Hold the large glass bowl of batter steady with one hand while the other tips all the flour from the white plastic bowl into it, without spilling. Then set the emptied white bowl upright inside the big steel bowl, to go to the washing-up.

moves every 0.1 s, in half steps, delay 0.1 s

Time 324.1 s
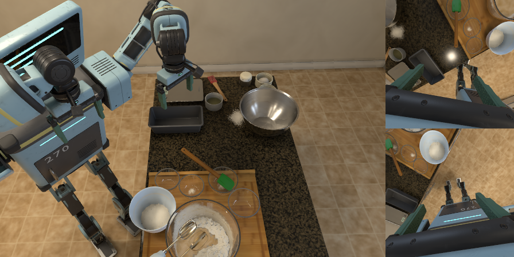C550 R422657383500600500431500427110e363626338 L485673429501600499431500427110e468636503

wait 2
L496502495499498503500
L491504489496496506500
L487506480493494508500
L480508474491490510500
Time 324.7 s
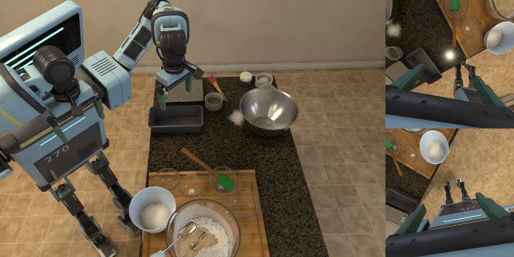C550 R422657383500600500431500427110e363626338 L483674428498600497433496426110e468636503

L473510468489488516500
L467510460487484521500
L464508453487480525500
L457506447487478530500
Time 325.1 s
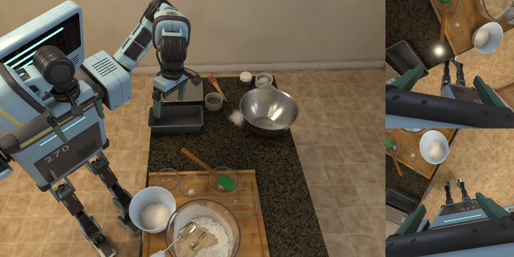C550 R422657383500600500431500427110e363626338 L477676420485598488443482420110e470636501

L452504442487474534500
L448500438487468539500
L446496432489462544500
L447490430492460550500
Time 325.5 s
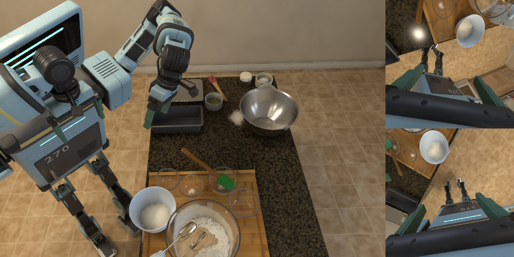C550 R422657383500600500431500427110e363626338 L466677406464589473470461413110e472637497

L447482425494456555500
L452476421499450562500
L460472419503448566500
L470470419508446571500e522518477
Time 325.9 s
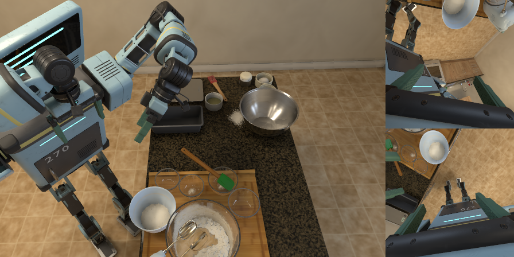C550 R422657383500600500431500427110e363626338 L455672389442567454520457412110e475637492

L482468416513442578500
L497472416520440583500
L511476416526438587500
L527486418529438590500
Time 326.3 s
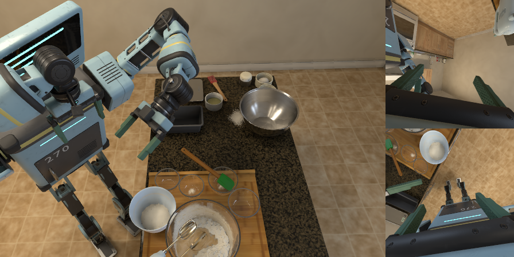C550 R422657383500600500431500427110e363626338 L453666371436536432572496431110e479640486

L541502420533438595500e525526472
L552520426539438597500e525528472
L562538433544438599500e521526473
L567558444547438600500e520528471
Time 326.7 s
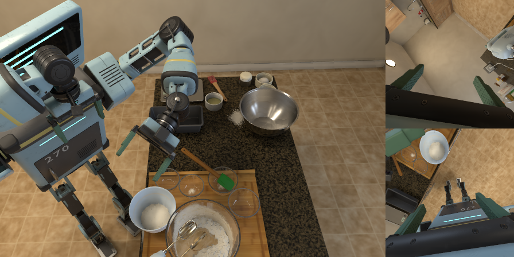C550 R422657383500600500431500427110e363626338 L462668354455517412572565476110e483644479

L567576455547436600500e519528474
L567586468549434599500
L565592484548432597500
L562584496544432590500
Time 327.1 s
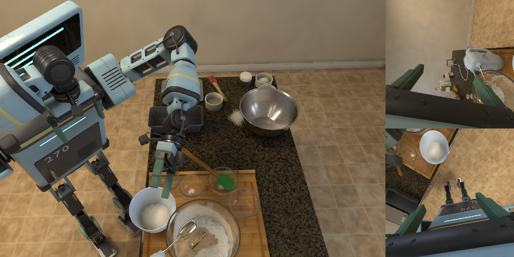C550 R422657383500600500431500427110e363626338 L477685345485528405503596528110e487649472

L556570508539432583500
L549554517535432579500
L543548527533434573500e504508494
L530540533530438568500e503506497
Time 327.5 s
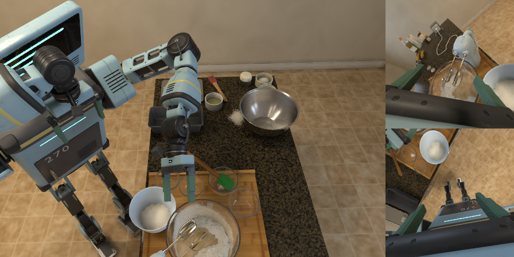C550 R422657383500600500431500427110e363626338 L489700348508552415430564533110e490654470

L521538537530440563500e505510496
L510534542531442560500e505510496
L500530544530444557500e503506497
L492526545529448551500e504508498
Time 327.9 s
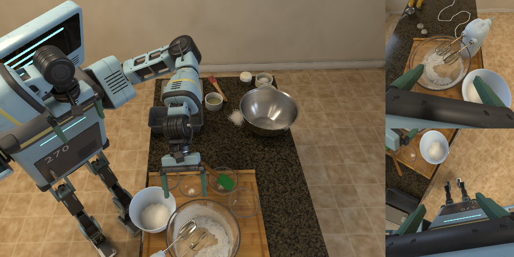C550 R422657383500600500431500427110e363626338 L492708356511575434401516502110e491656469

L484522547529452546500e504508498
L481518546528456542500e502506495
L478512543528460538500e502504499
L475510542528464533500e504508498
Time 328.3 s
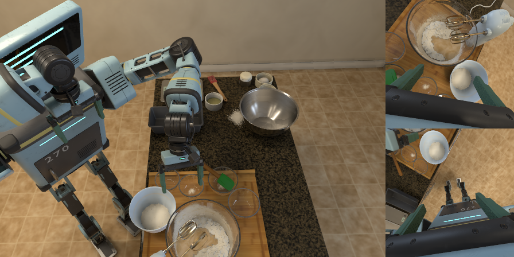C550 R422657383500600500431500427110e363626338 L489712367502589455407485466110e491658469

L476502539524470529500e500502496
L477504537523474527500e502504499
L479500531521476523500e502506495
L481494526519480518500e501502497
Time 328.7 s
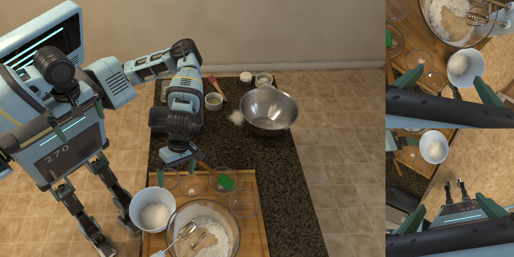C550 R422657383500600500431500427110e363626338 L483713375490595471423474442110e492659468

L482500523515486515500e501504497
L488496516511490510500e502504499
L492500512510492507500
L494496507504494505500
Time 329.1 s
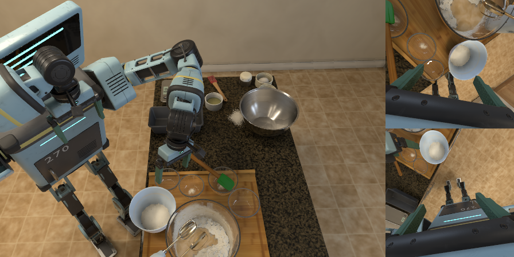C550 R422657383500600500431500427110e363626338 L480712380483597480432474432110e492660468

L497500503
hold
hold
L499508498500500500460
L498518496502500499460
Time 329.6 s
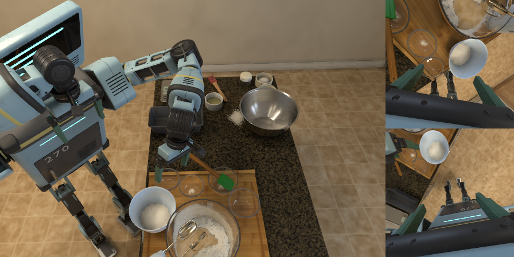C550 R422657383500600500431500427110e363626338 L479712380482596481434474430110e492660468

L497532493502502499460
L492544488500502500460
L492556486500500500465
L492564486
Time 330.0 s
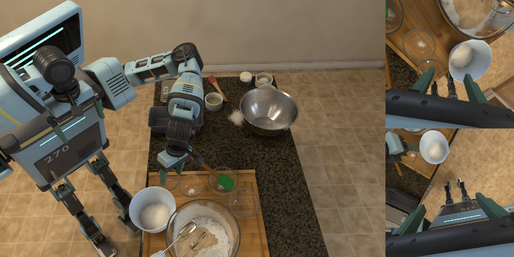C550 R422657383500600500431500427110e363626338 L478720378482597482433474430057e493662466

L491566484
L489564485e507530477
L490560487
L491556489
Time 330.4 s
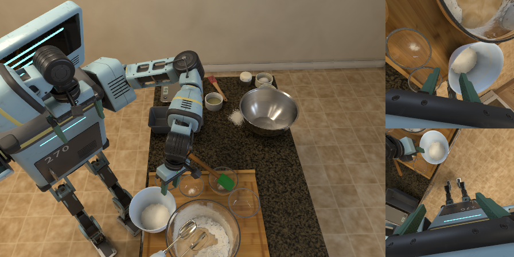C550 R422657383500600500431500427110e363626338 L476735375482597482433475430044e494667461

L493544490
L493536494
L497522497
L497512497500500500460
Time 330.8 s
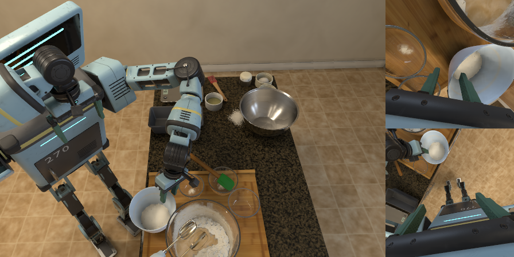C550 R422657383501600500431500427110e363626338 L475744373483597482433475430044e495671457

L499506498500500500460
L500502500500500500466
hold
hold
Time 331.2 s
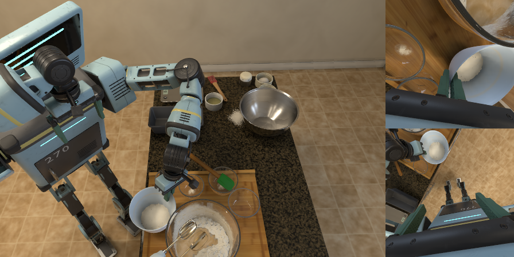C550 R422657383500600500431500427110e363626338 L474745373482597482433475430004e495672457

hold
L500498500
L498492501
L495484502
L489470505
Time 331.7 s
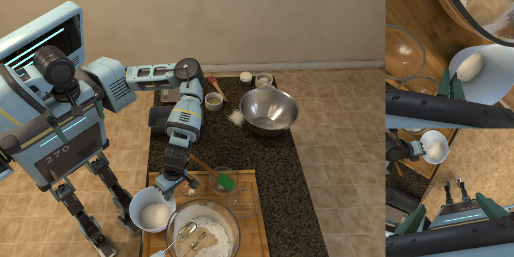C550 R422657383500600500431500427110e363626338 L474745373483597482433475430004e495671457

R500502500500500500460 L486454508
R506508495502506499460 L488432508497500497500
R518520487504512498460 L490418507496500495500e492466521
R531536477507520497460 L496406502495502494500e491468519
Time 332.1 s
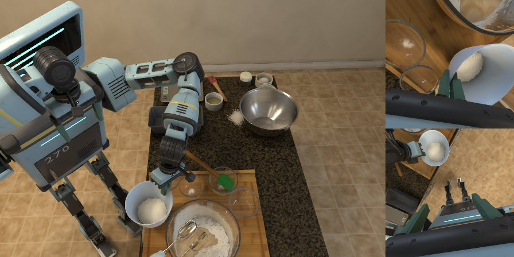C550 R422658383501600501430501429087e363626338 L472735375484597481433475430004e494666459

R544550467512528497460 L507404497493502490500
R557564457514536496471 L526410490490502487500
R564572452513542494500 L547420483489502485500
R568574450515544493500e513534470 L572430474488502483500
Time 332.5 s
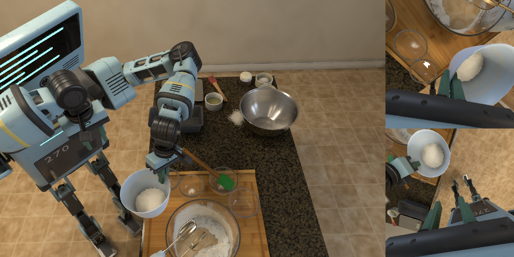C550 R432668376504600508417508445030e366632332 L474714374491597476430477432004e491658463

R568574450515544495500e515534476 L587440470487502480500
R568574450515544493500 L595446468486502478500
R569574449515546493500 L601450466486502478500
R569572449515544493500 L603450465485504476500
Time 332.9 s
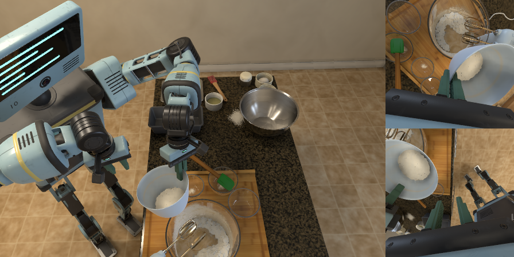C550 R447685365512598517404515477030e370640326 L492701368505595468426482435004e489654463

R569574449515544493500 L601454466485504476500
R568574450515544493500e523542488 L603466465485502476500e504514480
R566574451515542493500e525542491 L605480466483502477500e506518480
R563572459513536494500 L607496465483502477500e507522477
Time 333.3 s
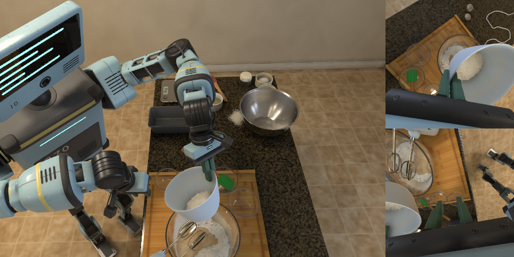C550 R462701353522595522403520513030e375650322 L515691361520588458422489439004e489654459

R554568469509530496500 L607506465485502476500
R541556484505520498500 L597510468486502478500
R527546497503512497500 L580512473487502480500
R516534502501506497500 L556508479489502485500e511540480
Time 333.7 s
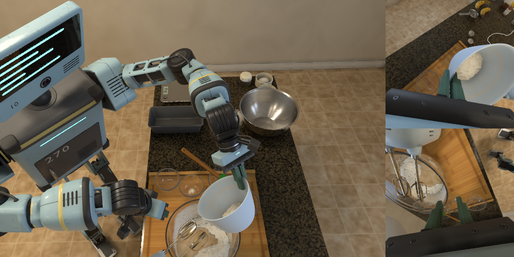C550 R474716346530592524409520536030e381660321 L538691354534579449419496441004e490660453

R508522503 L536506486493502490500e513550485
L519504494e508534494
hold
R498498501 L497498499498500501500
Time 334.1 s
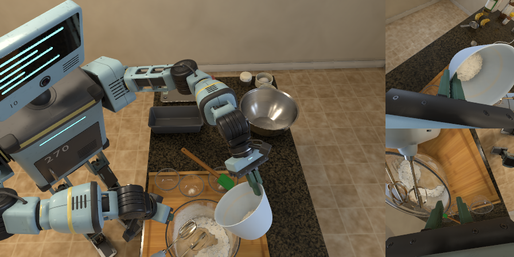C550 R477721347532592523410521539030e383663322 L547693351539574445418500442004e492668449

hold
hold
L500502500498500501500
hold
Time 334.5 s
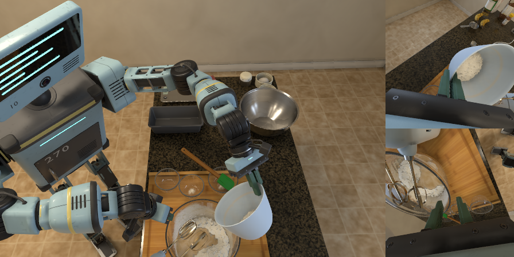C550 R477721347532592523410521539030e383663322 L547692351539573445418500442004e492668449

hold
R503506501
R505512502
R510522502
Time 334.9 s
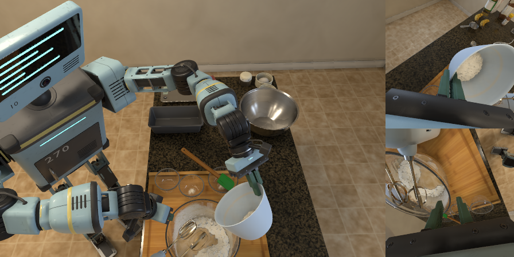C550 R477722347532592523410521539030e384663322 L547693351539573444418500442004e492668450

R513530505
R514536507
R514536507
R510532509
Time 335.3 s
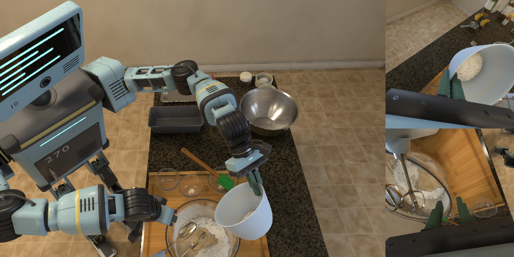C550 R480728348532592523410521539030e386667323 L547693351539573444418500442004e492668450

R510524507
R506516504 L497498497496500495500
R503510501500500500470 L495498494493500490500
L492498493489502481500
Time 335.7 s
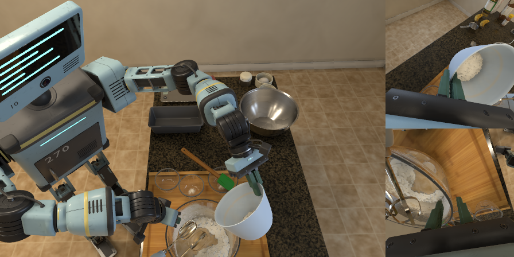C550 R482734349532592523410521539030e389670324 L546693350540572444418500442004e493668450

L486500489484502474500
L479502487479502468500
L476502486476502465500
L474502492475502463500
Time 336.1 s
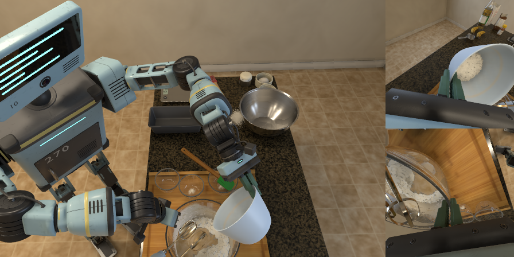C550 R482734349532592523410521539006e389671324 L544693348552556436419510442004e494669457

L472502497475500463500e508522527
L472500501476500465500e506520524
L474496505476502467500e506518517
L478500510480500470500e505518515
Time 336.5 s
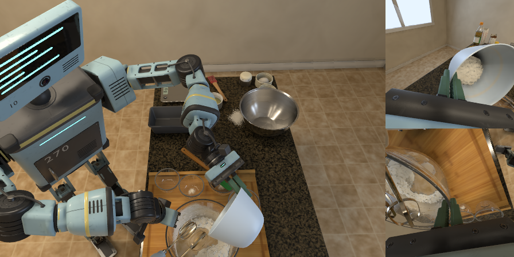C550 R482734349532592523411521540006e389670324 L537693347564527428423522440004e496673463

L479494512479500472500e504520509
L480492513480500474500e503518507
L481496515482500475500e502514505
L482494514483500477500e502508504
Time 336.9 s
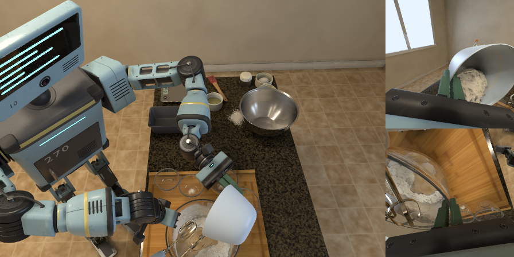C550 R481734349532592523411521540006e389670324 L532693349567502426428529436004e497677466

L483496512483500477500e501506497
L483496512486500478500e500502496
L482494513486500478500e499498494
L482492513484500479500e500498489
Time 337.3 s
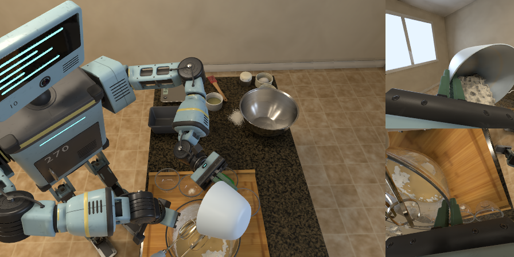C550 R481734349532592523411521540006e389670324 L528692352565482426434533433004e497678466

L482490513484500479500e500504489
L483488512485500481500e501512493
L483484512485500481500
L484488514486498478500e500504491
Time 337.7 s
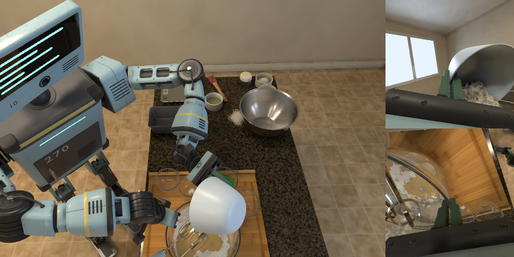C550 R481734349532592523411521540006e389670324 L523689355560463429439536429004e497678464

L484484514486498478500e498492486
L483486512484500479500e498498481
L483488512484500479500e501510487
L485490511487500480500
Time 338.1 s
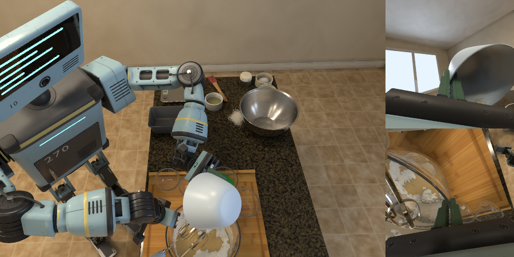C550 R481734349532592523411521540006e389670324 L519686358553446435445537425004e497679461

L489492509488500483500
L493492508491500489500
L494496505495500494500
hold
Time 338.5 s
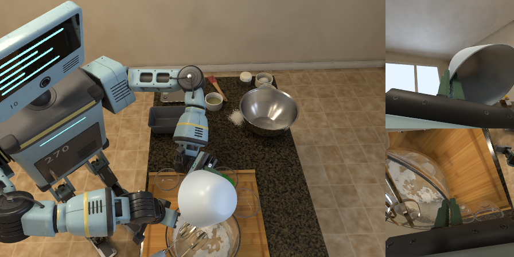C550 R481734349532592523411521540006e389670324 L516684360545434440450537422004e497681460

L502500499
L507502497502500505500
L514504492508500512500
L522508486515500524500
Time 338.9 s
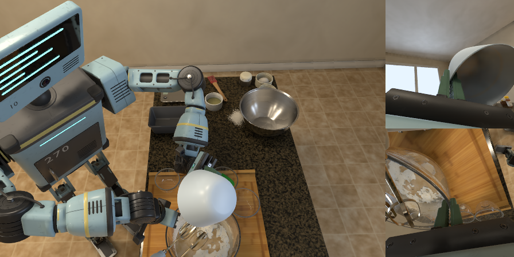C550 R481734349532592523411521540006e389671324 L516684360545435439450538422004e497681460

L529510481522500534500
L538510477527500541500
L542510472531500545500
L545508473533500549500
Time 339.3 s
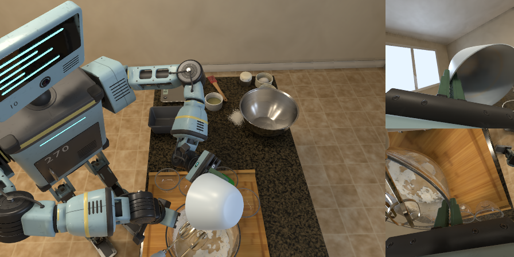C550 R481734349532592523411521540006e389671324 L523686356559457431441537428004e496676463

L544502476533500549500
L542498481530498548500e484442503
L539498489526496548500e481442497
Re502500504 L536500512519492546500e480448505
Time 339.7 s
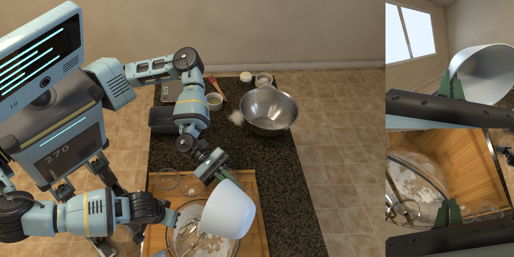C550 R481734349532592523411521540006e389671324 L532687350567499426430530436004e494664465

L536502541509486544500
L533514575501476541500
L532516597494468540500
L531518609490466537500
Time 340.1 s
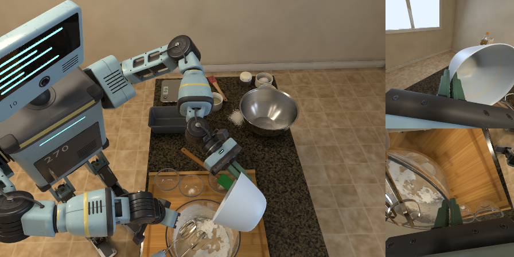C550 R481734349532592523411521540006e389671324 L540688359570528434430511430004e490655469

L532520615490466535500
L532522617488464536500
L530522616488464536500e487506569
L529522614490464535500e486512567
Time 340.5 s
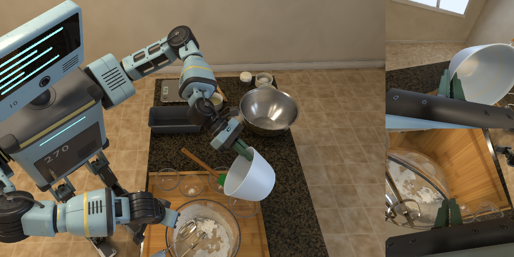C550 R481734349532592524411521540006e389671324 L546692384575544450450487414004e489656486

L527520615490462535500
L528520617488462536500
L528520617487464534500
L527520615489464534500
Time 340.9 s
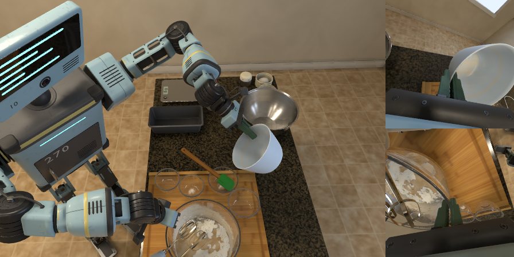C550 R481734349532592523411521540006e389671324 L552696409572561466482469407004e486661500

L526520613490464535500
L526520613490464535500
L525520614489464534500
L524518612489464534500
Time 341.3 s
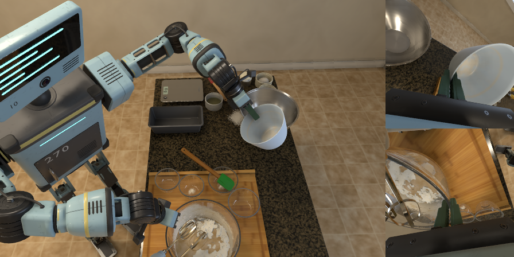C550 R481734349532592523411521540006e389671324 L557701435561576478517461410004e483668512

L524518612490464535500
L524518612490464535500
L523518610489464534500
L522520604491466533500
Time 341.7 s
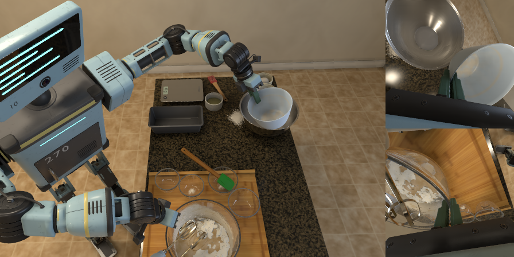C550 R481734349532592523411521540006e389671324 L562705460543589485551462423004e481674517

L521522596490468531500
L515524577493474523500
L512524556496482515500
L508520532498490510500
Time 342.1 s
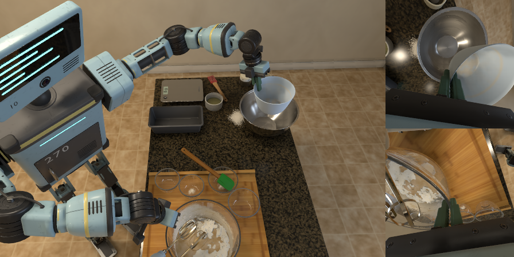C550 R481734349532592523411521540006e389671324 L565710480525596486575471440004e481674516

L504516514
L502510505500498500500
hold
hold
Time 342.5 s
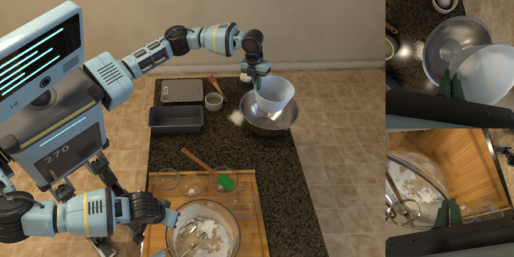C550 R481734349532592523411521540006e389671324 L566714485521597486579474444004e482674515

hold
hold
hold
L502500499
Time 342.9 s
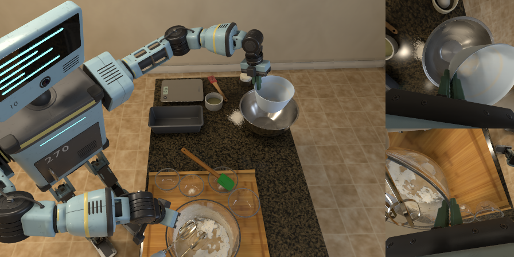C550 R481734349532592523411521540006e389671324 L566714485521597486579474445004e482674515

L504502498
hold
hold
hold
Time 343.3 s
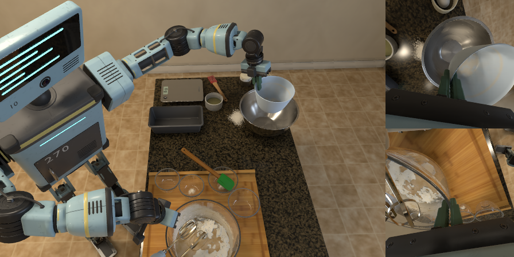C550 R481734349532592523411521540006e389671324 L566714485521597486579474445004e482674515

R500500500500500500500
hold
hold
hold
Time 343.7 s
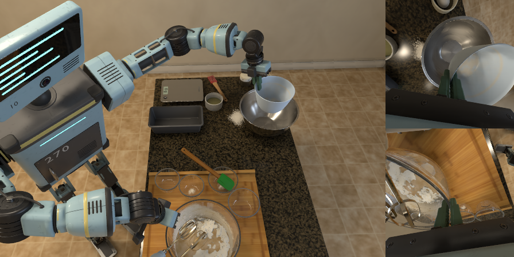C550 R481734349532592523411521541006e388670324 L567714485521597486579474445004e482674515

R500500500500498500524 L498508501
L499520503500502500500
L500538504
R500498500 L500552504
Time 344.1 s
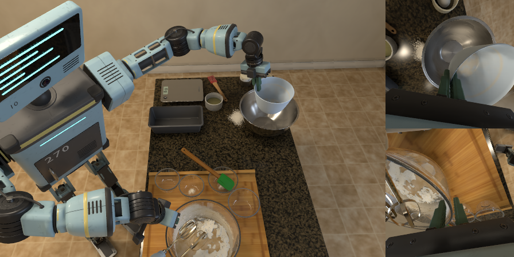C550 R481734349532592523411521541025e388670324 L566716485521597486579475444004e482675516

R497490499500498500500 L500564504499502498500
R495478498 L499572503
R486460493498498501500 L499574503
R476446491 L501572502
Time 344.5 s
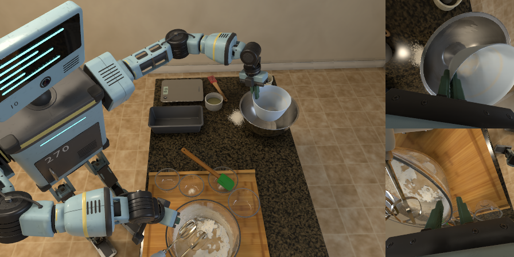C550 R481732349532592524411521540030e388669324 L566730486521597485578474443004e481680518

R460432494 L500562500
R446426498 L500550500
R441432505 L498536501
R443444510 L498524501
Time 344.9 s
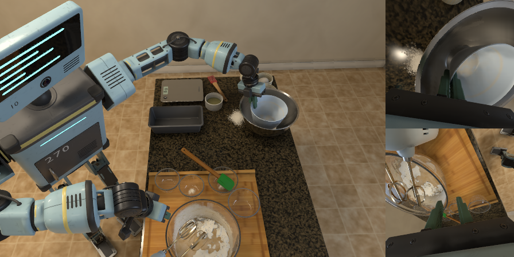C550 R473717347532592523410521539030e379660320 L566744486521597485578474443004e482683518

R456460509e462466488 L500514500
R472474506e474476496 L502508499500500500520
R486488504
hold
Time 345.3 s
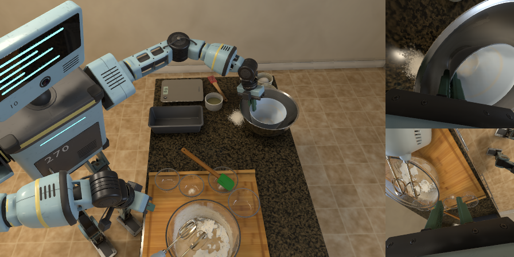C550 R463708349532592523410522539030e371652317 L566748486521597485578474443006e482684518

hold
hold
hold
L500498500
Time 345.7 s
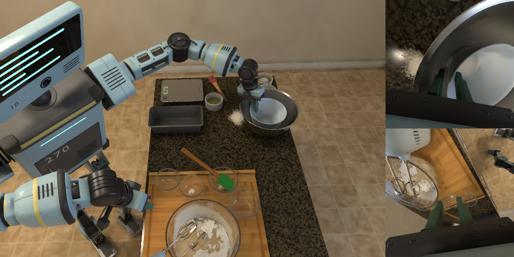C550 R462708349532592523410521539030e370652317 L566748486521597485578474443024e482684518

L498492501
L495480504
L492464506
L490452507
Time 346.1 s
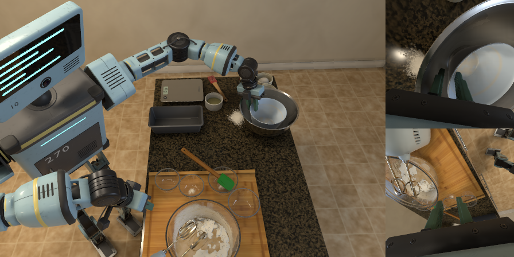C550 R462708349532592523410521539030e370652317 L566746487521597485578474443024e481684519

L484440507
L475430507
L464424503
L454428501
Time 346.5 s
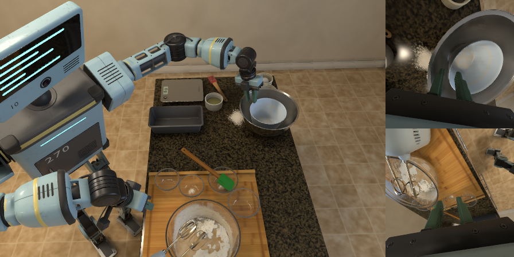C550 R462708349532592523410521539030e370652317 L562733488521597485578474443024e478687523

L451436498
L455444496
L465460496
L476476495
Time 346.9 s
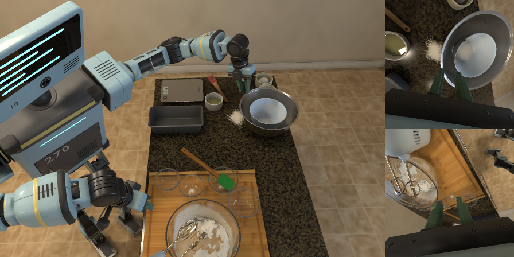C550 R462708349532592523410521539030e370652317 L552719488522596485578474443024e475694526

L488490497
L496496500
hold
hold
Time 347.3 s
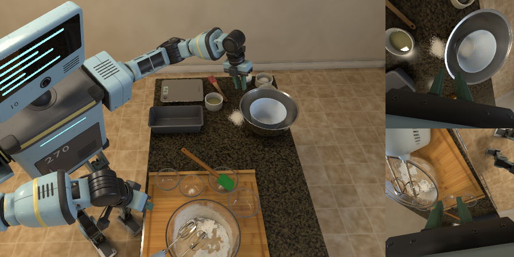C550 R462708349532592523410521539030e370652317 L549715487521597485578474443024e474695527

hold
hold
hold
hold
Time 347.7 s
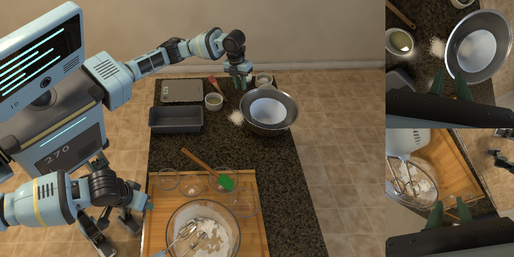C550 R462708349532592523410521539030e370652317 L549715487521597485578474443024e475695527

hold
hold
hold
hold
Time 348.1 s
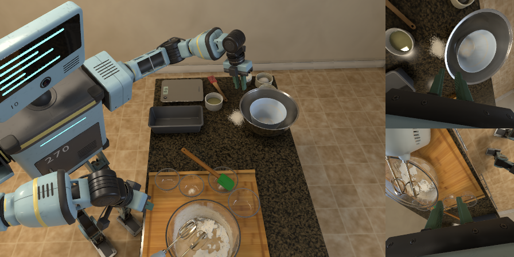C550 R462708349532592523410521539030e370652317 L549715487521597485578474443024e475695527

hold
hold
hold
hold
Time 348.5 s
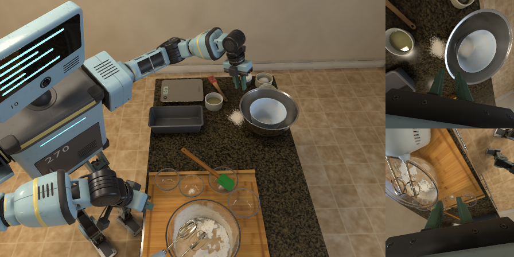C550 R462708349532592523410521539030e370652317 L549715487521597485578474443024e475695527

hold
hold
hold
hold
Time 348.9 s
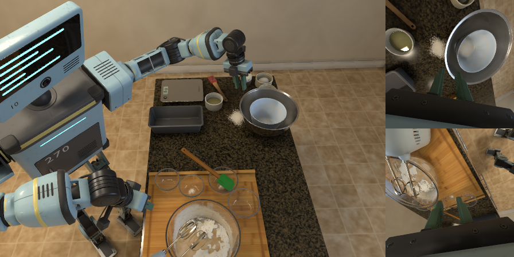C550 R462708349532592523410521539030e370652317 L549715487521597485578474443024e475695527

done
